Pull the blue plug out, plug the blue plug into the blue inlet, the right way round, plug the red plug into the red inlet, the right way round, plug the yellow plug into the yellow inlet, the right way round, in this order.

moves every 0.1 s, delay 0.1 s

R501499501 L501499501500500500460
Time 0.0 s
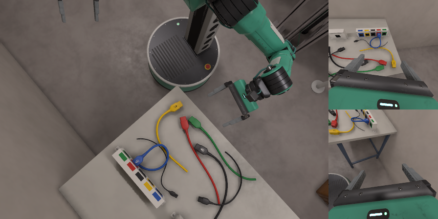C582 R420701363490566426415456472110e406720475 L547702277428560465459504591110e629735345

L498501499500500500460
L493503497500499500460
L485507492500498500478
L477511486500497501500
L470516480500496501500
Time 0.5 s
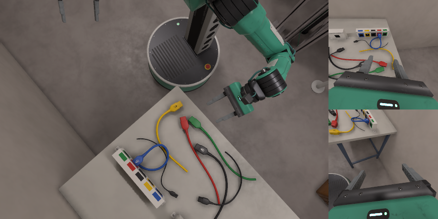C582 R420700363490566426415456472110e406720475 L543704275429560464458503590060e628735343

L465519477500495501500
L462520476500495501500
L461520476500495501500
L461520475500495501500
L462520475500495501500
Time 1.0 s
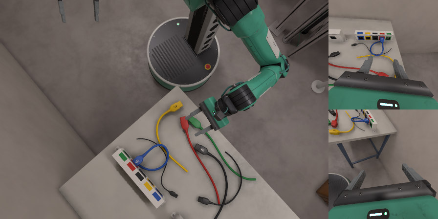C582 R420701363490566426415456472110e406720475 L526714264431560460451502587060e622737330

L462519475499495501500
L461520475499495501500
L461520475500495502500
L461520475500495502500
L462520475500495501500e463512481
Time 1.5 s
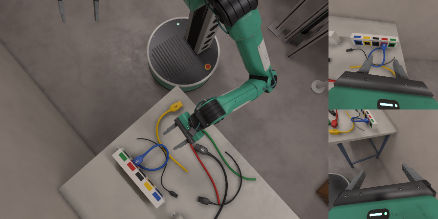C582 R420701363490566426415456472110e406720475 L503726249434559454443501582060e610740317

L462520475500495501500
L461520475500495501500
L461520475500495501500
L464522477500495501500
L469524481500496501500
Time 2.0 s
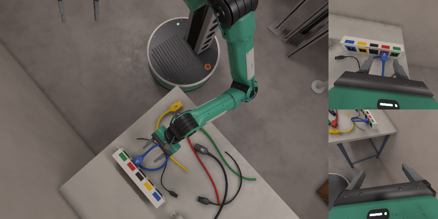C582 R420701363490566426415456472110e406720475 L482738236437558448437500577060e591745308

L477525486500497501500
L486524491500498501500
L494520496
L498514499
L500507500
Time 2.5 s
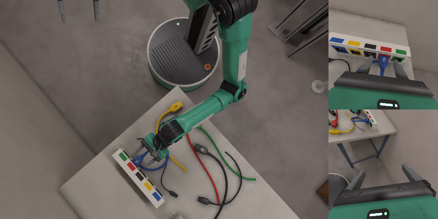C582 R420700363490566426415456472110e406720475 L473750230439558446434500575060e580749309

hold
L501500501
hold
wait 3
L501497502
hold
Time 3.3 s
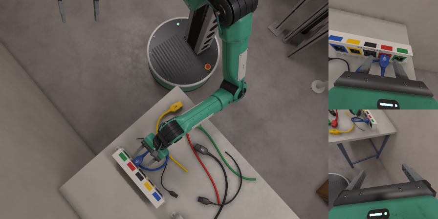C582 R420701363490566426415456472110e406720475 L473751230439558446434500575060e580749309

hold
hold
L499500501500500500494
L497502501
L495506500
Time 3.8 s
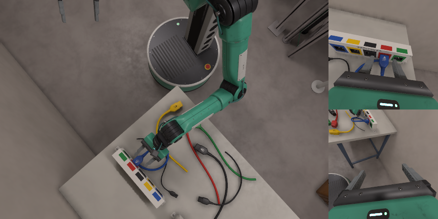C582 R420700363490566426415456472110e406720475 L473751230439558446434500575054e580749309

L494509499
L493512499499500499500
L493512498
L495512497
L496509498
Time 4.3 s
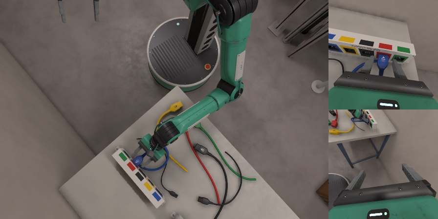C582 R420701363490566426415456472110e406720475 L469757229439558446434501575054e577751310

L498506499
L499503500
L500501500
hold
hold
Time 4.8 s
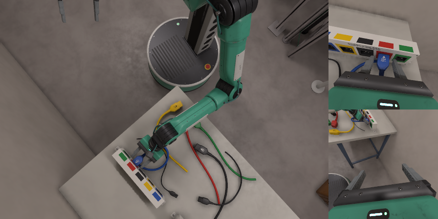C582 R420700363490566426415456472110e406720475 L468760228439558446434501575054e576751310

L500499501500500500460
L500499501500500500460
L501499501500500500460
L501499501500500500467
hold
L502498502
L503498504
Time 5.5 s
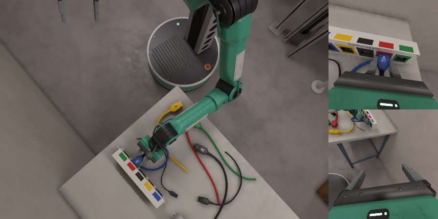C582 R420701363490566426415456472110e406720475 L468760228439558446434501575033e575751310

L506498506
R501499502 L509498509
L513498513
L515497515
L515492515
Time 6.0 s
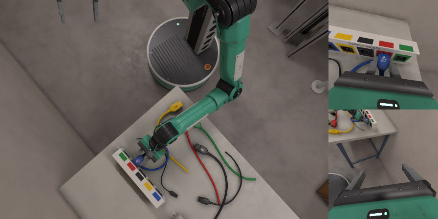C582 R419701363490566426415456472110e406720475 L469760229439557445434501575033e577752312

R501498503 L511487511
L505483505
R498501500 L501483502
R500500500 L500484502
L501487502
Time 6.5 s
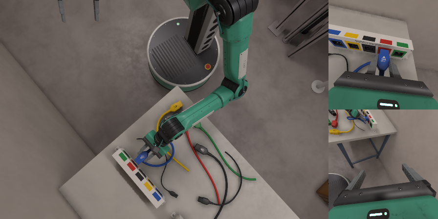C582 R420701363490566426415456472110e406720475 L474754233439558446434501575033e581751312

hold
L501496501
R500499501
hold
L501498500
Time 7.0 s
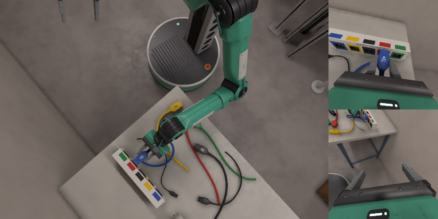C582 R420700363490566426415456472110e406720475 L474751233439558446434501575033e581750311

L504496497
L508493493
L516490485
L523488477
L528487470
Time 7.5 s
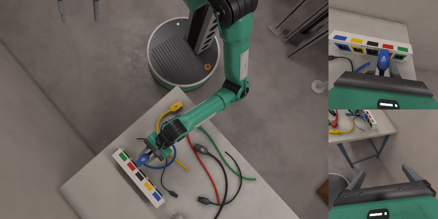C582 R420700363490566426415456472110e406720475 L477749230439558446434501575033e583748309

L531489467
L532493466500500501500
L532498467
L530505468
L526510471499500500500
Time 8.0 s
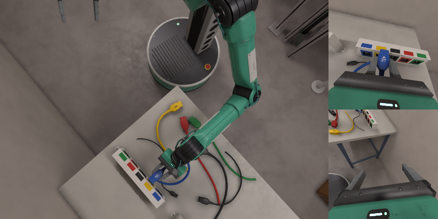C582 R420700363490566426415456472110e406720475 L493746212439558446434500575033e593740302

L518515477
L511517484
L504514491
L500509497
hold
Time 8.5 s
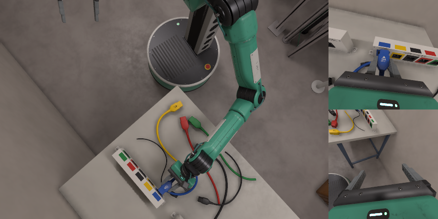C582 R420700363490566426415456472110e406720475 L501754201439557446434500575033e595737300

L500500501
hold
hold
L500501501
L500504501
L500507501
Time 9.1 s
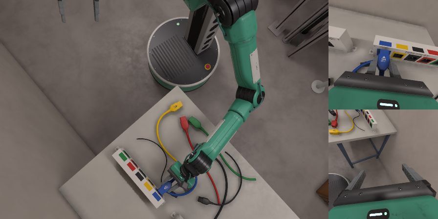C582 R420700363490566426415456472110e406720475 L501756200439557446434500575033e594737300

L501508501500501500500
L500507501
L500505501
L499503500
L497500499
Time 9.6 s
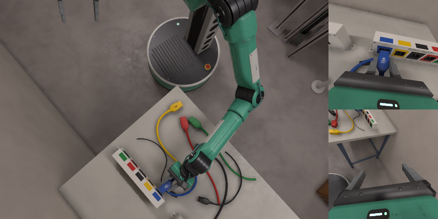C582 R420700363490566426415456472110e406720475 L501760200438558446435500576033e594738301

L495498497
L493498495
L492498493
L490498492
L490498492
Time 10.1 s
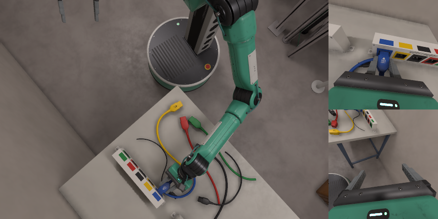C582 R420700363490566426415456472110e406720475 L498761198439558446434501576033e591738299

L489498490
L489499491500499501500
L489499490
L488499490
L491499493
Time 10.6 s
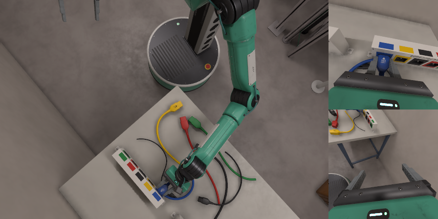C582 R420700364490566426415456472110e406720475 L496761196439559447434500575033e587737296

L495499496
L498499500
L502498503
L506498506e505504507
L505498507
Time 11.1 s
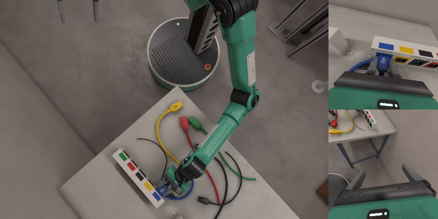C582 R419701363490566426415456472110e406720475 L496761196439558446434501575033e588737297

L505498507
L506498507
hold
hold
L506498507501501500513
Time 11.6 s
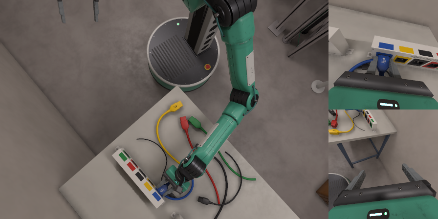C582 R420701363490566426415456472110e406720475 L496761196439557446434500575033e589738298

hold
hold
L499498502500500500500
L497500500
L498497501
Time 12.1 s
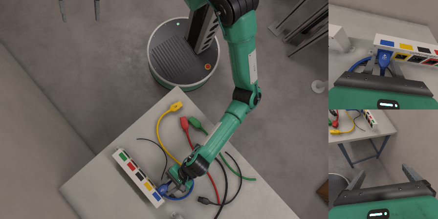C582 R421700364490566426415456472110e406720475 L498760197438557446434500575046e590738299

L502491504
R502499502 L507483507
L509478509
L509476511500503499500
L508477514500506499514
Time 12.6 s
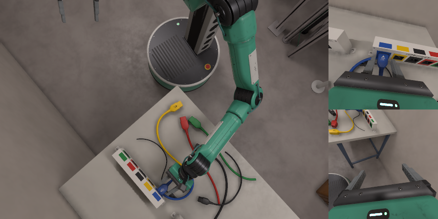C582 R420701363490566426415456472110e406720475 L499757199438558446434500575046e593737299

L508483516499510499500
L507490519499513499500
L506495520499516499500
L505498521500518499500
L505499520500519499500
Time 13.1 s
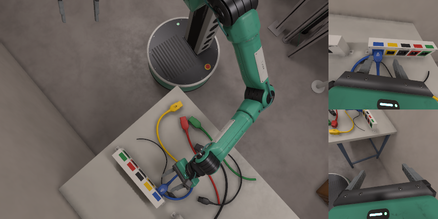C582 R420701363490566426415456472110e406720475 L503749207431559458449502586060e603731299

L505500521500520498500
L505499521499519498500
L506499521499519499500
L507499521499519499500
L507500522499519498500
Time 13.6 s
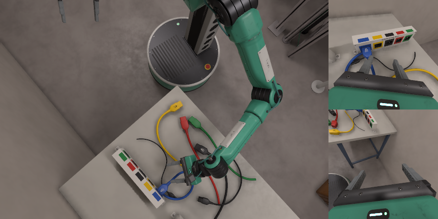C582 R420701363490566426415456472110e406720475 L506749216423560480478503597060e608726298

L507499522500519498500
L507500521500519498500
L507500521500519499500
L507499521499519499500
L508499521499519498500
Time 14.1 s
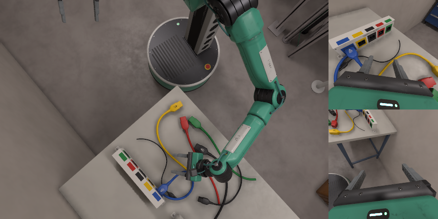C582 R420701363490566426415456472110e406720475 L510750228422562509515504599060e609723296

L509500521499519498500
L509500522500519498500
L509500521500519498500
L509500521500519498500
L509500521500519498500
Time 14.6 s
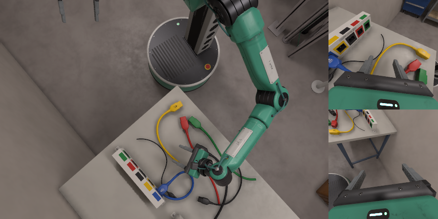C582 R420701363490566426415456472110e406720475 L514750238432565534547504588060e609719293

L509500520499519498500e495495493
L510500520499518499500
L510500520499518499500
L510500520500519498500
L510499520500519498500
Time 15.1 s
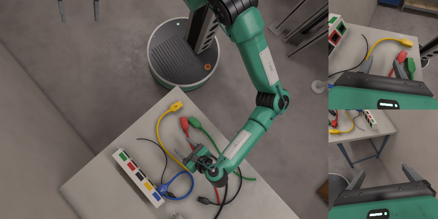C582 R420701363490566426415456472110e406720475 L519751247446566552571504570060e608716290

L510499520499519498500e499485489
L510500519499519498500e501477487
L510501519499518498500e501474486
L509504517500516499500e500477488
L508509514500514499500e497482489
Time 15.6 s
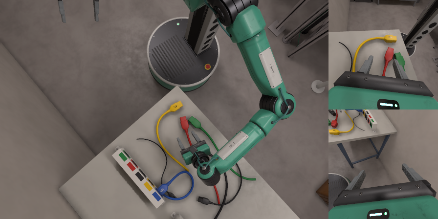C582 R420700363490566426415456472110e406720475 L524751257471569567592501539060e608707284

L505514509500509499500e496488492
L504517506500505499500e495498496
L502515503
L501510502
L500504501
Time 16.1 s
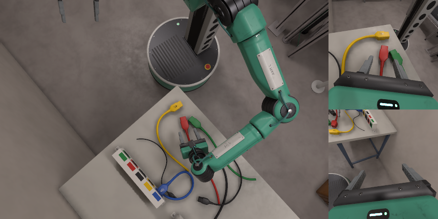C582 R420701363490566426415456472110e406720475 L527759261482568571597500524060e607702281

hold
hold
hold
L501501502500500500482
L501504503
L500508505
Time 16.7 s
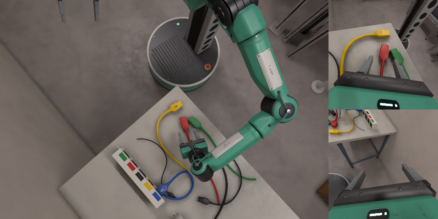C582 R420701363490566426415456472110e406720475 L527760261482569571597500525058e607703282

L500511506
L500511508
L499509509
L498506511
L498504512
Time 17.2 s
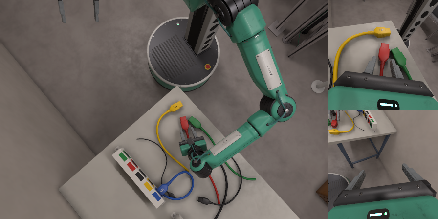C582 R420701363490566426415456472110e406720475 L527766264482569571597500525042e607706283

L498502512
L498502511
L498501509
L499501507
hold
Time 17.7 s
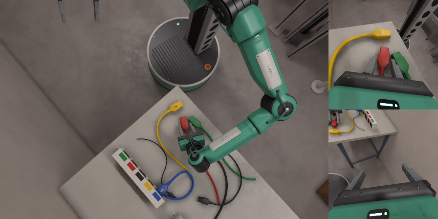C582 R420701363490566426415456472110e406720475 L525768269482569571597500525042e608707284

hold
L500499502500500500460
L500499502500500500460
L500499501499500500466
hold
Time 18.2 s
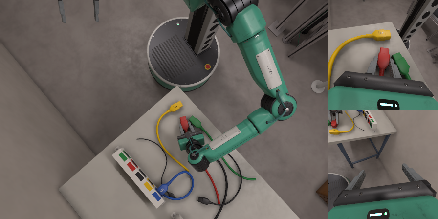C582 R420701363490566426415456472110e406720475 L525768270482568571597500525033e608707284

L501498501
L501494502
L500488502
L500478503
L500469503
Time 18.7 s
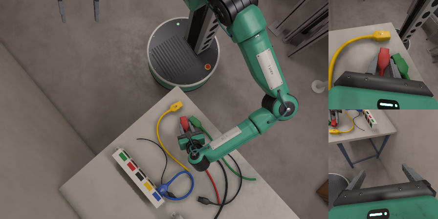C582 R420701363490566426415456472110e406720475 L525766270482569570597500525033e609705284

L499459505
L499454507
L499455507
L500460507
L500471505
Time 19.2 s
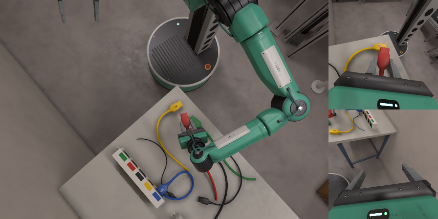C582 R420701363490566426415456472110e406720475 L525746272482569570597500525033e613694282

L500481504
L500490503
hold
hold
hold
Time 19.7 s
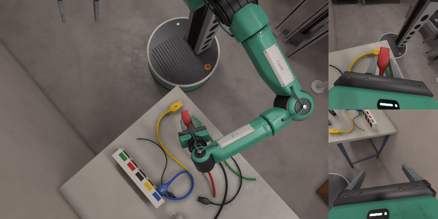C582 R420701363490566426415456472110e406720475 L524738273482569570597500525033e614692282

R503499499499498501460 L499495502500499500500
R506499495497497502460 L496489503500497500500
R511500488495494503460 L492481504501494500500
R516500483494491505474 L488474506501491500500
R521500478493488506500 L483468507501489501500
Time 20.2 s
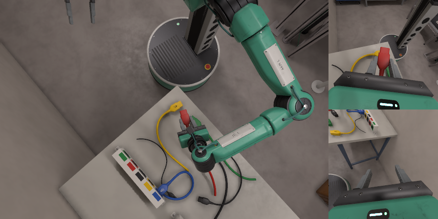C582 R422701360492563423417453470069e407722474 L522734273479568570596500529033e614693282

R524500475491486507500 L480465508502487501500
R524500474490486507500 L478466508502485501500
R524499474490486507500 L477469509502484501500
R525499474490486508500 L475474509502483501500e501499500
R525500474490486508500 L475478509502483501500e501498500
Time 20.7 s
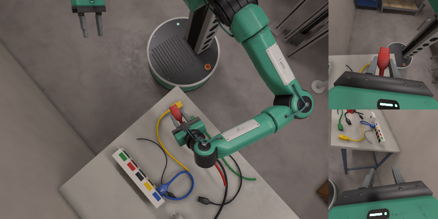C582 R434701347505551414433438460050e410726467 L512718277462566565586499552033e615694283

R525500475490486507500 L477482509502484502500e500499500
R525500475491485507500 L480484508502486502500e499501500
R526500475491485507500 L486489506501490501500
R525499475490486507500 L491492504500494501500
R525500475490486507500 L496496503500497500500
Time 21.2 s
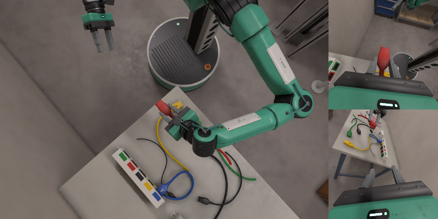C582 R447702332522538410453423456050e413729457 L500709280445563555570499572033e615694283

R525500476490486508500
R525500476491486508500 L501499501500500500500
R526500476491486507500
R526500476491486507500
R525500477490486507500
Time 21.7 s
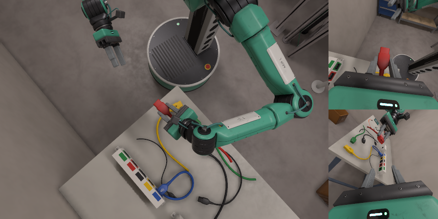C582 R460702318540527412475411461050e414728446 L499709280443563553568499573033e615694283

R525499477490485507500
R525500477491485507500
R526501477491486508500
R526501477490486508500
R526501477490486507500
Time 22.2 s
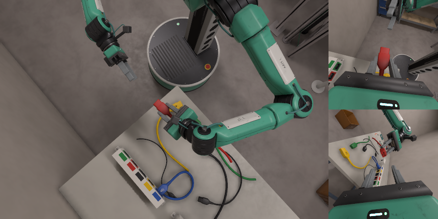C582 R471703307557521420494404471050e416724432 L499709280443563553568499573033e615694283

R525501478491487507500
R523501480493490506500
R521501482495492504500
R516501487497495502500
R511501492498498501500
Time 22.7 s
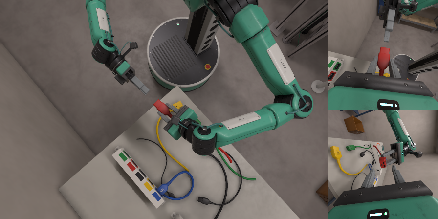C582 R485704293572517433511402487050e426724416 L499709280443563554568499573033e615694283

hold
hold
hold
R501499501
hold
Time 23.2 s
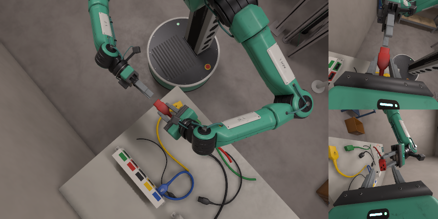C582 R487705291573517434512401489050e428725413 L499709280443563553568499573033e615694283

R503500499
R505502497500501501490
R508504494
R510504491500501501500
R512504490
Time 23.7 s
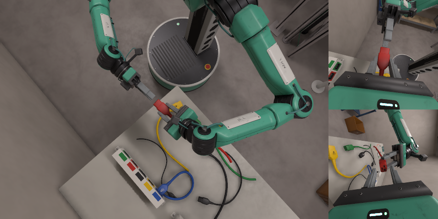C582 R490706289572518433513402488040e429724412 L499709280443563554568499573033e615694283

R512502491
R509502494
R505500497
R503499500
R501499501
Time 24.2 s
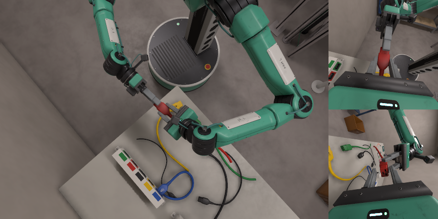C582 R494708284572518433514402488040e433724407 L499709280443562554568499573033e615694283

hold
R500499501500500500460
hold
hold
hold
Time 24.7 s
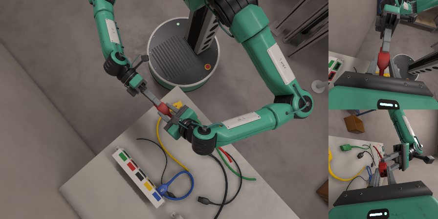C582 R495708284572518433513402488020e433724407 L499709280443563553568499573033e615694283

L500498502500500500519
hold
L501498501
hold
R501498502501501498500 L501499502500500500516
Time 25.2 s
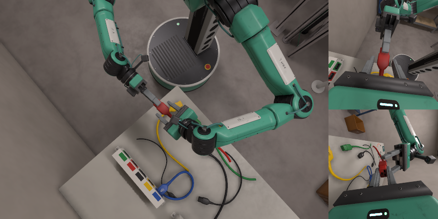C582 R494708284572518433514402488020e433724407 L499709280443563553568499573052e615694283

R500498502510503491500 L500499502501500502500
R500499502520505481500 L500498502502500503500
R500498502529507472500 L500496502505500506500
R501499502536509466500e501500499 L501495502507500508500
R501498502539510464500 L501495501508500509500
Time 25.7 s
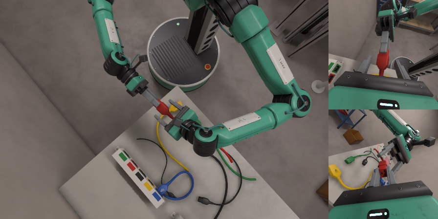C582 R494708284572518433489408463020e432723407 L499708280441558556568499573068e615697284

R501498502540510463500 L501495501508500509500
R500498502541510462500 L500496502506500507500
R500499501541511462500 L500497502504500504500
R501498501541511462500 L500497502501500502500
R501499502540510462500
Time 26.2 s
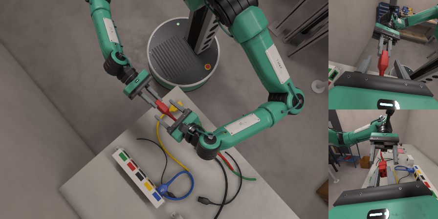C582 R494708284571519433433489426020e430720407 L499706280434543562568499573068e615705288

R500499502540510462500 L501499502
R500499502541511462500
R500498502541510463500
R501498502539510464500
R501498502536509466500
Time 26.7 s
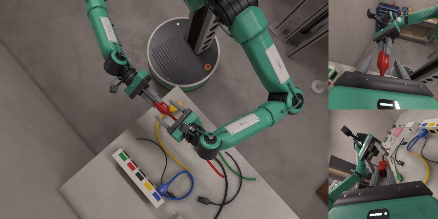C582 R494708284572519433446577465020e426716407 L499706280434542562568500573068e615706289

R501499502532508470500
R500499502525506477500e499496498
R500498502518505483500
R501498502510503491500
hold
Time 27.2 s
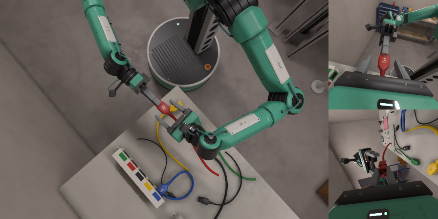C582 R494708284571519433485598512020e423712407 L499706280434542562568500573068e615706289

hold
R500499501499500499500
hold
hold
R501498502
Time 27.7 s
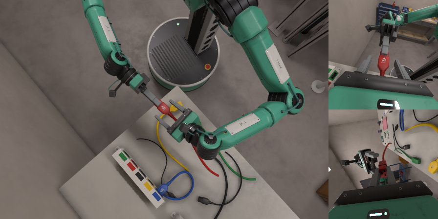C582 R494708284571519433486598513020e423711407 L499706280434542562568500573068e615706289

hold
hold
L500499503
hold
L501499502
hold
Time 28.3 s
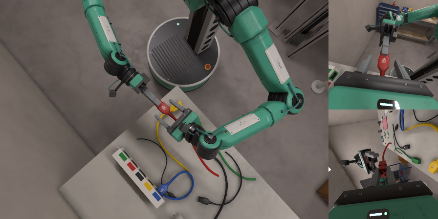C582 R494708284571519433486598513020e423711407 L499706280434542562568500573068e615706289

hold
L500501503501500501482
L500504503
L500505503501499501500
L501505503
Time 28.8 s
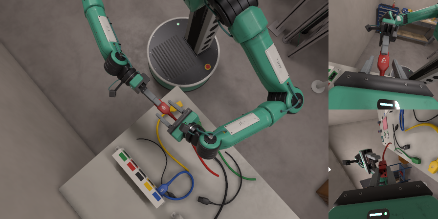C582 R494708284571519433486598513020e423711407 L499707281433541562568500573050e615707289

L501503504
hold
hold
L500499501500500500460
L500499501500500500460
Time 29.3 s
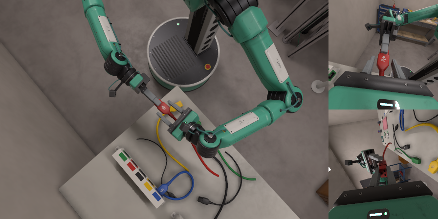C582 R494708284571519433486598513020e423711407 L499709281432541562567499574050e616708291

L501498501500500500465
L501498502
R500499502500500500522
R500499502
hold
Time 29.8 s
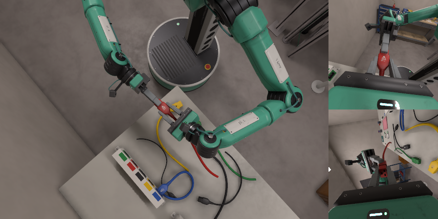C582 R494708284571519433486598513021e423711407 L499709281433541562567499574033e616708291

hold
R500499502499500500508
R497498505
R493497509 L500499501
R486495515 L498501500499498500500
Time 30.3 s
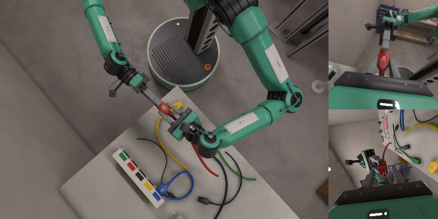C582 R494708284571519433486598512050e423712407 L499709281432540562567499574033e616708291

R481494521500500501510 L497503499498496499500
R476494526499499504500 L495506495498492499500
R474494529498498507500 L493508491498489499500
R474495530498498510500 L493511486498486498500e506500505
R475497530497497514500 L494512482498484498500e507499505
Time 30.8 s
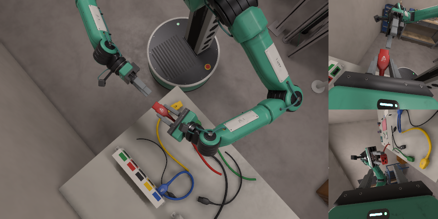C582 R483706295571522433481598511060e414710418 L497712279427542554559500580033e617710292

R476498529497497516500 L495512479498482498500
R477499529497496517500 L495512479499482498500
R477498529497496518500 L496512479499482498500
R476499529496497518500 L496512479499483498500
R476499529496497518500 L495512479499483498500
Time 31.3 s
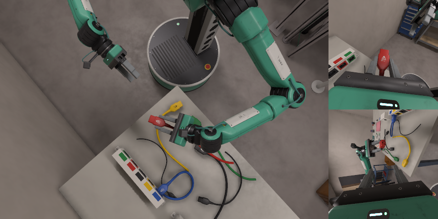C582 R471705309566538435454589504060e403700431 L494719268416546529532500595033e620710296

R476499529497496517500 L494512479499482497500
R476498529497496517500 L493512479499482497500
R477498529497496517500 L493512479500482497500
R476497529496497518500 L492512480500482498500
R476498529496497518500 L491513481500482497500
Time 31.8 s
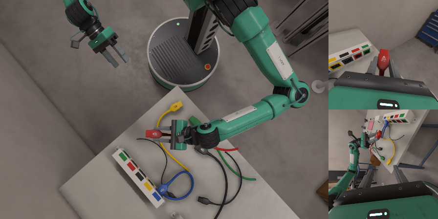C582 R458704324555553436429570496060e395690445 L491726256414550501502500600033e622707295

R476498529496497518500 L490512482500483497500
R476498528497496517500 L489512482500483498500
R478498525498497515500 L489512482500482498500
R481498521498497513500 L490512482500482498500
R487498516498498510500 L489512482501482498500
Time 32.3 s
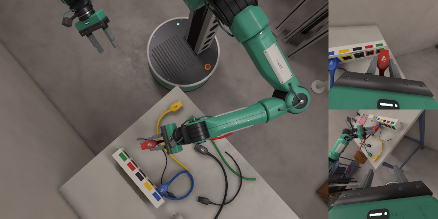C582 R447704337542563435412547488060e392682459 L486733247418553478474500597033e617704289

R492499511499499506500 L489512483501482498500
R497499506 L488512484501482498500
L488514485501483498500
L489517487501486498500
L492521490501489498500
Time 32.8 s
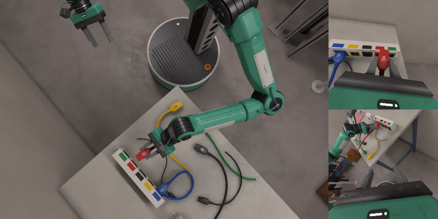C582 R441703342536567435407535486060e391680464 L478741237432557453443500582033e603723291

L495526494501493499500
L496530497
L497529498500499500500
L498526499
L499519500
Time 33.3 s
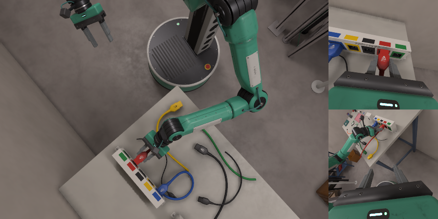C582 R442703342536567435408535486060e391680464 L474755233438558447435500576033e594734296

L500511501
R500499502 L501503501
L501500501
hold
hold
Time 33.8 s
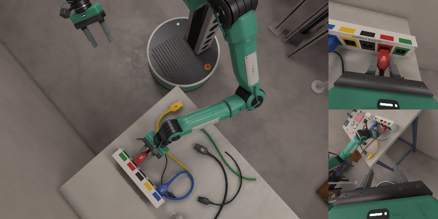C582 R441703342536567435408535486060e391680464 L474761233438558447435500576033e593736298

hold
hold
R501499502
R501498503 L500498501
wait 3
L500497501
L499496500499499500500
L497496499
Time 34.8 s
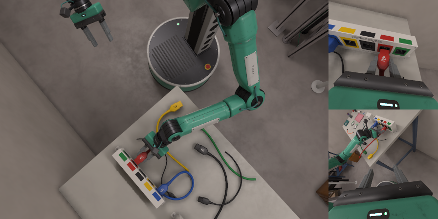C582 R442703342536567435408535486060e391680465 L474761232438558447435500576033e593736298

L496497497
L494498496
L494499495
L493498494
L491498492
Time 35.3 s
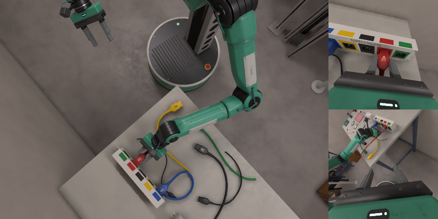C582 R442703343536567435408535486060e391680464 L472760231439558446434500575033e590737297

L489498490
L489498491
L489499490
L489499489
L489499490
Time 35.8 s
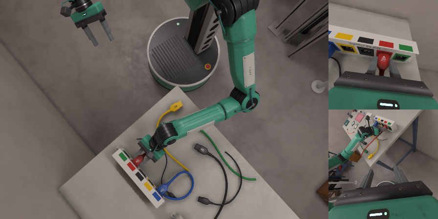C582 R442703343536567435407535485060e391680464 L469760229440559447434500575033e587737295

L491498492
L494498495
L497498498
L500498501e503500502
L503498504e506499502
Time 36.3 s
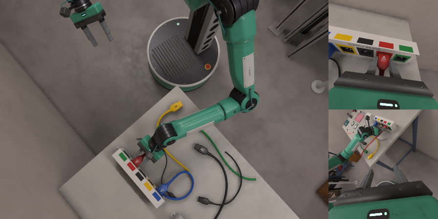C582 R441703342536567435408535486060e391680465 L469760228439559447434500575033e587737295

L503498504499500501500
R502499503499500501500
L504498504
hold
R502498502 L504498504500500500513
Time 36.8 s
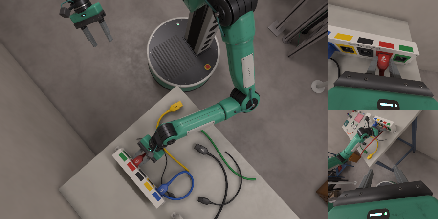C582 R441703342535567434407535486060e391680465 L469760228439557446434500575033e588737296

hold
hold
L499498502
hold
L500496502
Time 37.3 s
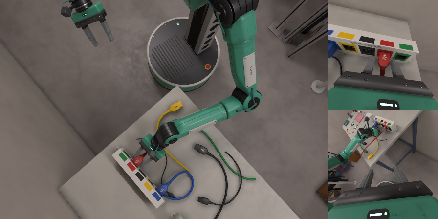C582 R442703343535567434407534485060e391680465 L471760229439557446434500575046e589736296

L503491504
L507482507
L509477510500500499514
L511476513502500497500
L512479516504501495500
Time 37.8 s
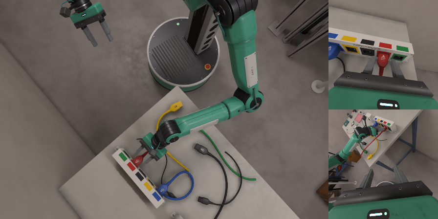C582 R441703343535567434407535486060e391680465 L472754231439558446434501575046e592735296

L513486519506501492500
L513495523509501488500
L513500525511502486500
L514502525511502485500
L515502525511502484500
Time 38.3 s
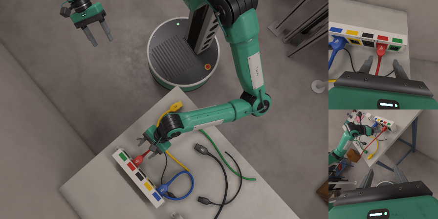C582 R441703343535567434407535486060e391680465 L479749241449573455435502576060e595726290

L515502526512502484500
L515501525512502484500
L515502526513502484500
L515501526512502484500
L516501525512502484500
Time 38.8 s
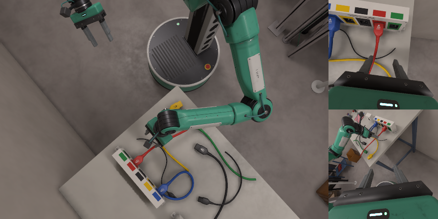C582 R441703342535567434407535486060e391680465 L486750252469591471438504579060e592720283

L516501525512502484500
L515501526512502484500e485493490
L515500526512501484500e488484486
L515499525512501484500e489479484
L516499525512502485500e489479485
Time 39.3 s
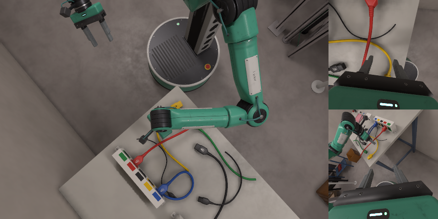C582 R441703342535567434407534486060e391680465 L495751266498600494443504582060e587715278

L516499526512502485500e488484488
L516498526512501484500e487485489
L515498526512501484500e486487490
L515498525512502485500e486487491
L515498525512502485500e487490492
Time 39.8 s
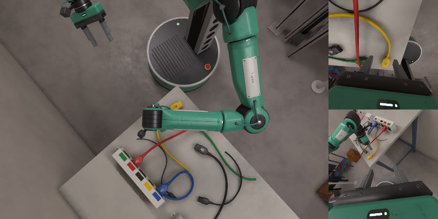C582 R441703342535567434407534486060e391680465 L503751279526595514446502584060e582706272

L514501522511501486500e487494494
L512506519509501488500e489496496
L508512514506501492500e491497497
L504516509504500495500e492497497
L502516505e494499498
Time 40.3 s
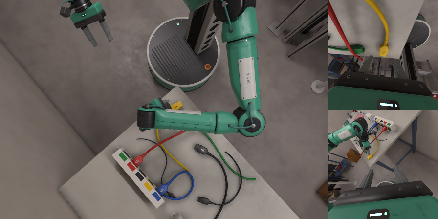C582 R441703342535567434407534486060e391680465 L509754288547583529448500586060e577702269

L501511502e496499499
L501505502e497500500
L500501501e497500500
hold
hold
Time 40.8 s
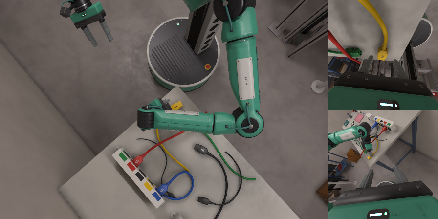C582 R442703343535567434407534486060e391680465 L510759289549582530448499585060e576701268

hold
hold
L502501502500500500494
L503504502e499496498
L505509502501500501500e500492497
L506511502
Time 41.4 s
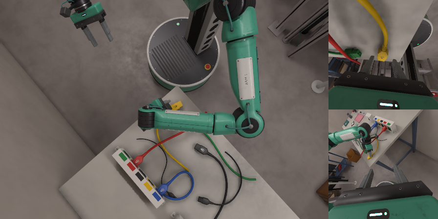C582 R441703343535567434407535486060e391680465 L510760290549582530448499585054e576700268

L507513503
L506513504
L504510504
L503505503
L501502502
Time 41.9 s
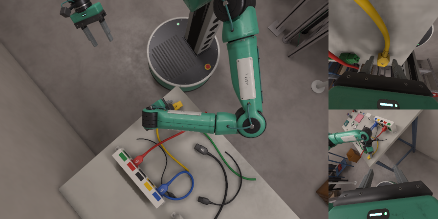C582 R441703343535567434407534486060e391680465 L513767291548582531448498585054e578699268

hold
hold
L501499502500501500460
L501499502500501500460
L500499501500500500460
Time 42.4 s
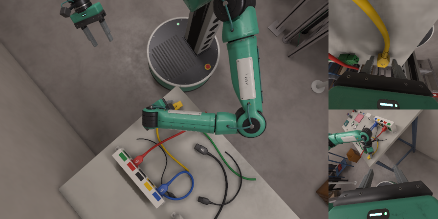C582 R441703342535567434407535486060e391680465 L514768291549582531449498586041e578699268

L500498501499499500467
hold
L500495501500500500500
L500492501
L502485502
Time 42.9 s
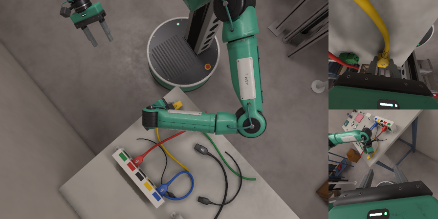C582 R441703342535567434407535486060e391680465 L513767291548582531448498585033e578699268

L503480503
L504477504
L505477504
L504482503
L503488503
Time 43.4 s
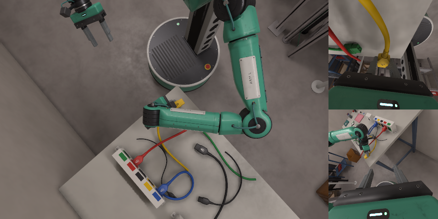C582 R442703343535567434407535486060e391680465 L515757292548582531448498585033e580695267

L502494502
hold
hold
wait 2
L502499505499502500500
L506499508499505500500
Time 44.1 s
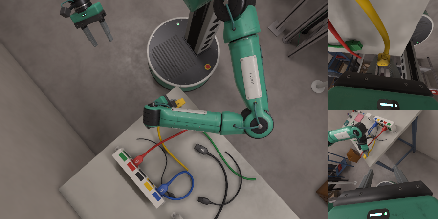C582 R441703342535567434407535486060e391680465 L516755292549582531448498586033e581694267

L511498514500509500500
L515498519500513500500
L520498523500516500500
L523497524500518500500e502496500
L525497523500518499500e502491498
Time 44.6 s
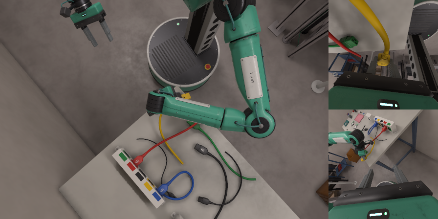C582 R441703343535567434407535486060e391680465 L523755300554582520467498595033e583694268

L526496520500519499500
L528496516500519499500
L529496512500519499500
L529496505500518499500
L528496498500518499500
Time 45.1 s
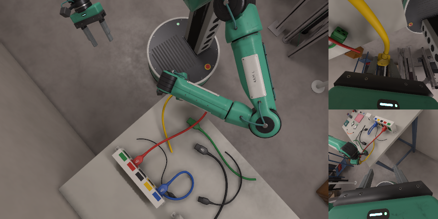C582 R441703343535567434407535486060e391680465 L537753308559581501501498600033e587690268

L527495490499519499500
L524494484499519499500
L518493478499519499500
L514492474499519499500
L509491470499518499500
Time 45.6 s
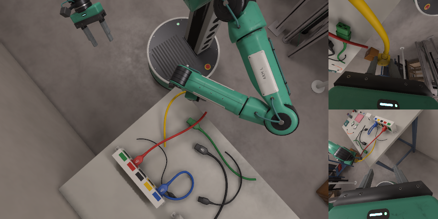C582 R442703343535567434407535486060e391680465 L549751300557580481535498594033e597682270

L505489468499518499500
L500489467499519500500
L498489467499519500500
L495489468499519500500
L493489468499519500500
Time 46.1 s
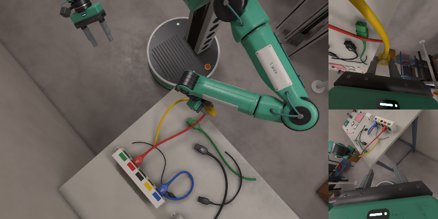C582 R441703342535567434407535486060e391680465 L550746283548579462564498577033e605672273

L491489468499519500500
L490489468499519500500
L488490470499519500500
L486492471499519500500
L485493471498519500500
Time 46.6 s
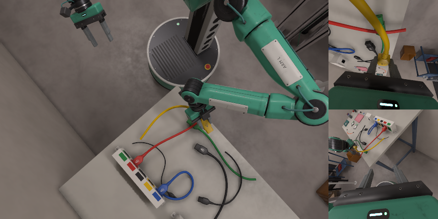C582 R442703342535567434407535486060e391680465 L545742266533578447586498551033e611665276

L483494471498519500500
L482496472499519500500
L481497472499519500500
L481498473499519501500
L480498474499519501500
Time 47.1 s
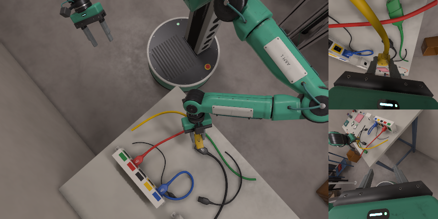C582 R441703342535567434407535486060e391680465 L536740252516577438597498523033e614662278

L479498475499519501500
L478498476499519501500
L477499477499519501500
L477499477499519500500
L476499478500519500500
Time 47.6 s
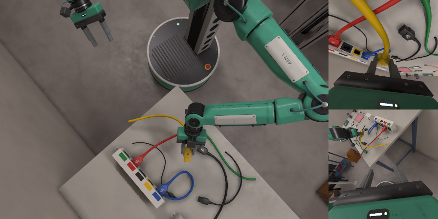C582 R441703343535567434407534486060e391680465 L524740236491576436599499485033e614660278

L475499479500519501500
L474499480499519501500
L475500480499519501500
L474502481500519501500
L474503481500519501500
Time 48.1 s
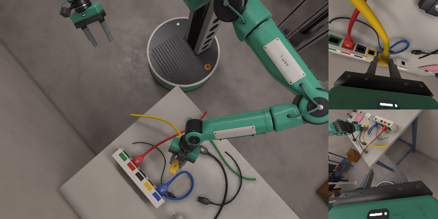C582 R441703343535567434407534486060e391680465 L511741225470575441588498453033e612663277

L473503482499518501500
L474504483499518501500
L477508485500516501500
L481513488500512501500
L487521492500508501500
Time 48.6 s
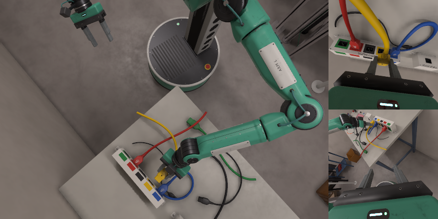C582 R441703342535567434407534486060e391680465 L497745215453575453569499428033e606670273

L492527496
L495527498500502500500
L497524499
L499518500
L500511501
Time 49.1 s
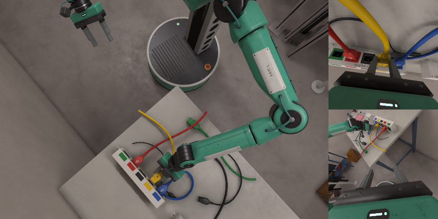C582 R441703342535567434407534486060e391680465 L494759213450575457565499424033e600678271

L500504501
hold
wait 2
L500499500499500500500
L499498498
L497498497499500500500e493502497
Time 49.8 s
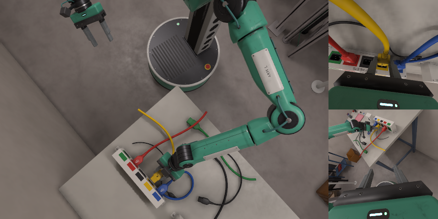C582 R441703343535567434407535486060e391680465 L493761212450575457565499424033e599679270

L496497496
L494497495
L494499495
L492498494
L490499492
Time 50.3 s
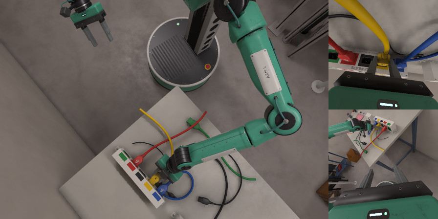C582 R442703343535567434407534486060e391680465 L491761210450574456565498424033e597680269

L489499490
L488499489
L489499490
L488500489
L487500489
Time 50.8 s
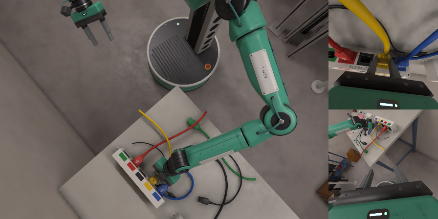C582 R442703343535567434407534485060e391680465 L489760208451576457564498423033e593683269

L490500492
L493499495
L496499498
L499499501
L503499504
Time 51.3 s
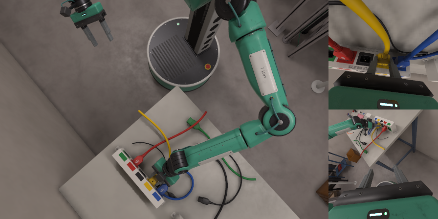C582 R441703343535567434407534486060e391680465 L488760207451575457565498424033e593683268

hold
hold
hold
L503499504500500500513
hold
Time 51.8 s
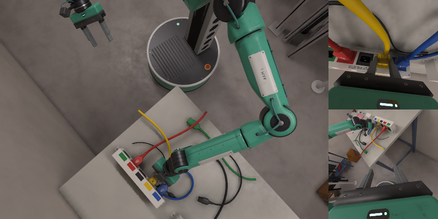C582 R441703342535567434407535486060e391680465 L488761207450574456565498424033e594682269

L503498503
L499498502
L499497502
L501495502
L504490504
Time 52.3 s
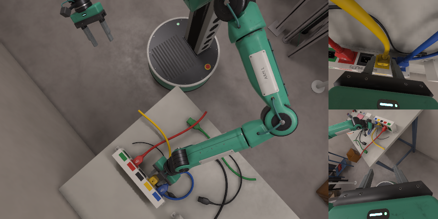C582 R442703343535567434407534486060e391680465 L489760208450575456565498424046e595682269

L506484507
L508477509
L511471510
L512467512499501500540
L513465513500501500540
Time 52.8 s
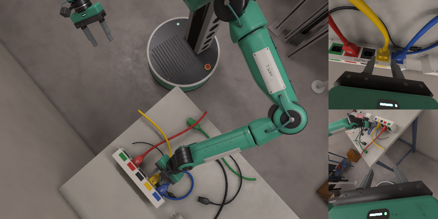C582 R441703342535567434407535486060e391680465 L492752211450574456565498424046e600676271

L512465513500500500540
L511467512500500500521
L509474510
L507482507
L504490504
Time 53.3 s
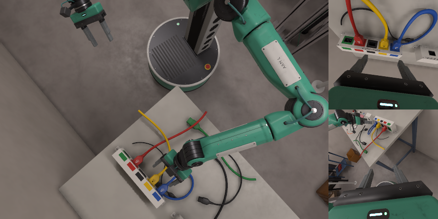C582 R441703343535567434407535486060e391680465 L498736216450574456564498423090e609666275

L501495503
hold
hold
hold
L501502498500500500460
L502506494500500500460
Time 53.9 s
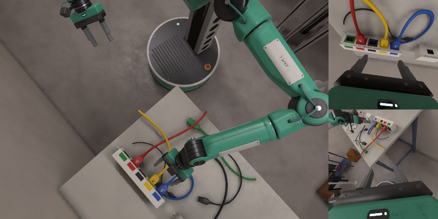C582 R441703342535567434407535486060e391680465 L499733217450574456564498423090e610665275

L502513488501500500460
L503519482501499499481
L503524478502499499500
L503526475502499499500
L503527476
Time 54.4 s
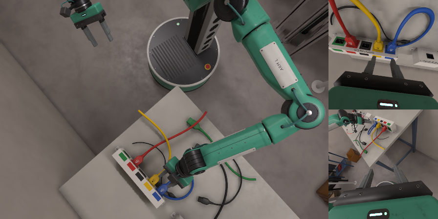C582 R441703342535567434407534486060e391680465 L500743208451576458565499424043e607669273

L501526479500499499500
L498525484
L495523489500500499500
L495519493
L495514495500500500500
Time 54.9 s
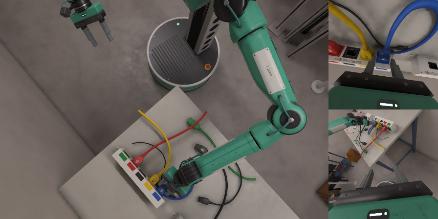C582 R441703342535567434407534486060e391680465 L500756199452577458565499424043e599678270

L496509497
L497505499
hold
hold
hold
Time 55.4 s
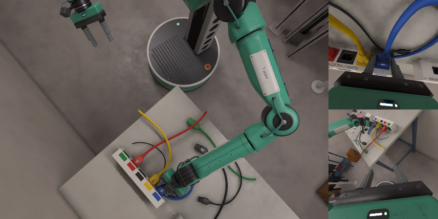C582 R441703343535567434407535486060e391680465 L498761197452577458565499424043e595681269

L501499501500500500460
L500499501500500500460
L500499502500500500460
L500498502
hold
L501498502
L501498503
L502498504
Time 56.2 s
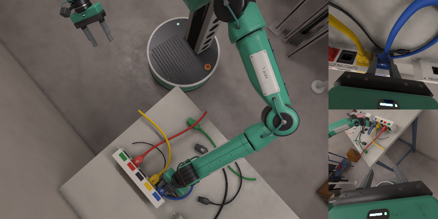C582 R441703342535567434407535486060e391680465 L498761197452577458565499424033e596681269

L503498504
hold
hold
L501498503
L499498501
L496498498
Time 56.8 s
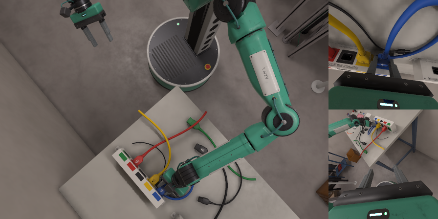C582 R441703342535567434407535486060e391680465 L498761197452577458565499424033e596681269

L493498495e490504497
L491499493
L491499492
L490499492
L491499493
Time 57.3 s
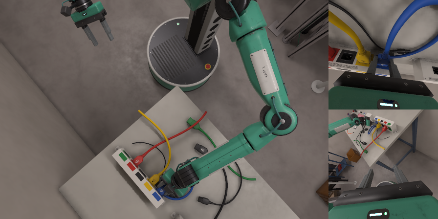C582 R442703343535567434407534485060e391680465 L498761196453578459565499424033e594682269

L493499495
L496499498
L498499501
L501499503
R501499502 L502499504
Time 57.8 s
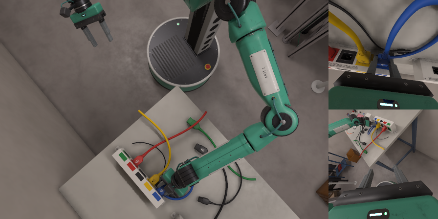C582 R441703342535567434407535486060e391680465 L498761196453578458565499424033e594681269

hold
L500498503
L502498504
hold
hold
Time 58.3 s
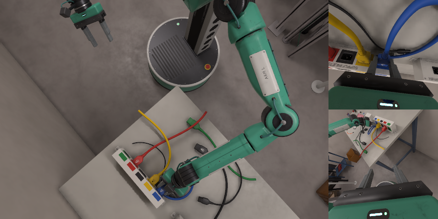C582 R441703342535567434407535486060e391680465 L498761196452577458565499424033e595681269

L502498504500500500513
hold
L501498503
hold
L499499500
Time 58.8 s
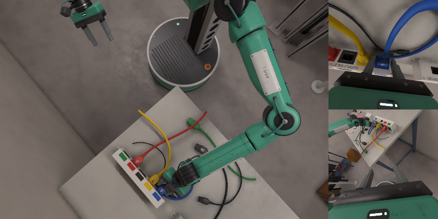C582 R442703343535567434407534485060e391680465 L498761197452577458565499424046e596680269

R500500501 L500496502
L502492504
L505486506
L508480507
L510474509
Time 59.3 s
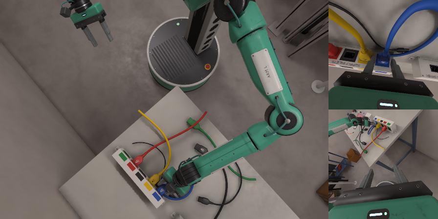C582 R442703343535567434407535486060e391680465 L499758198452577458565499424046e597679270

L511469511500500500540
L512465513500500500540
L513464513500500500540
L513466512500500500540
L510470511500500500540
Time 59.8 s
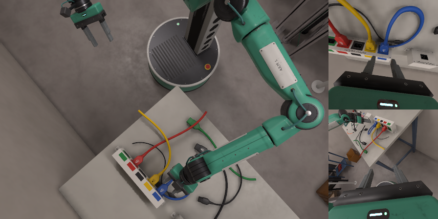C582 R442703343535567434407535486060e391680465 L505741203453577458566499425046e606669273

R500499501 L507478509500500500540
L505486506500500500536
L503493503
hold
hold
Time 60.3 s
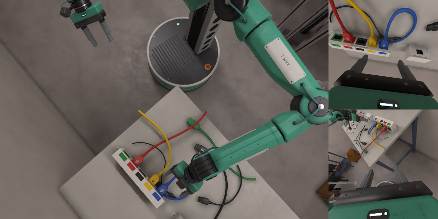C582 R441703342535567434407535486060e391680465 L508734206453577458566499425090e612664276

hold
L500498502
hold
hold
hold
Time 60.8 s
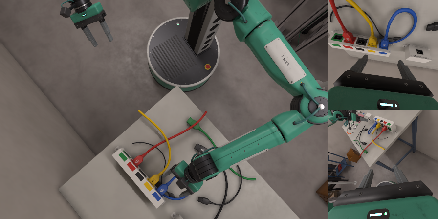C582 R442703342535567434407535486060e391680465 L508733206453577458566499425090e612664276

hold
hold
hold
hold
hold
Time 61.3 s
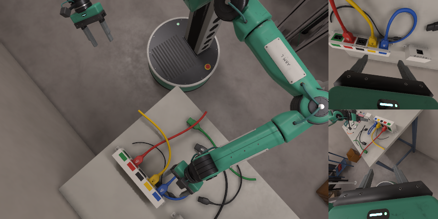C582 R442703342535567434407535486060e391680465 L508733206453577458566499425090e612664276

done
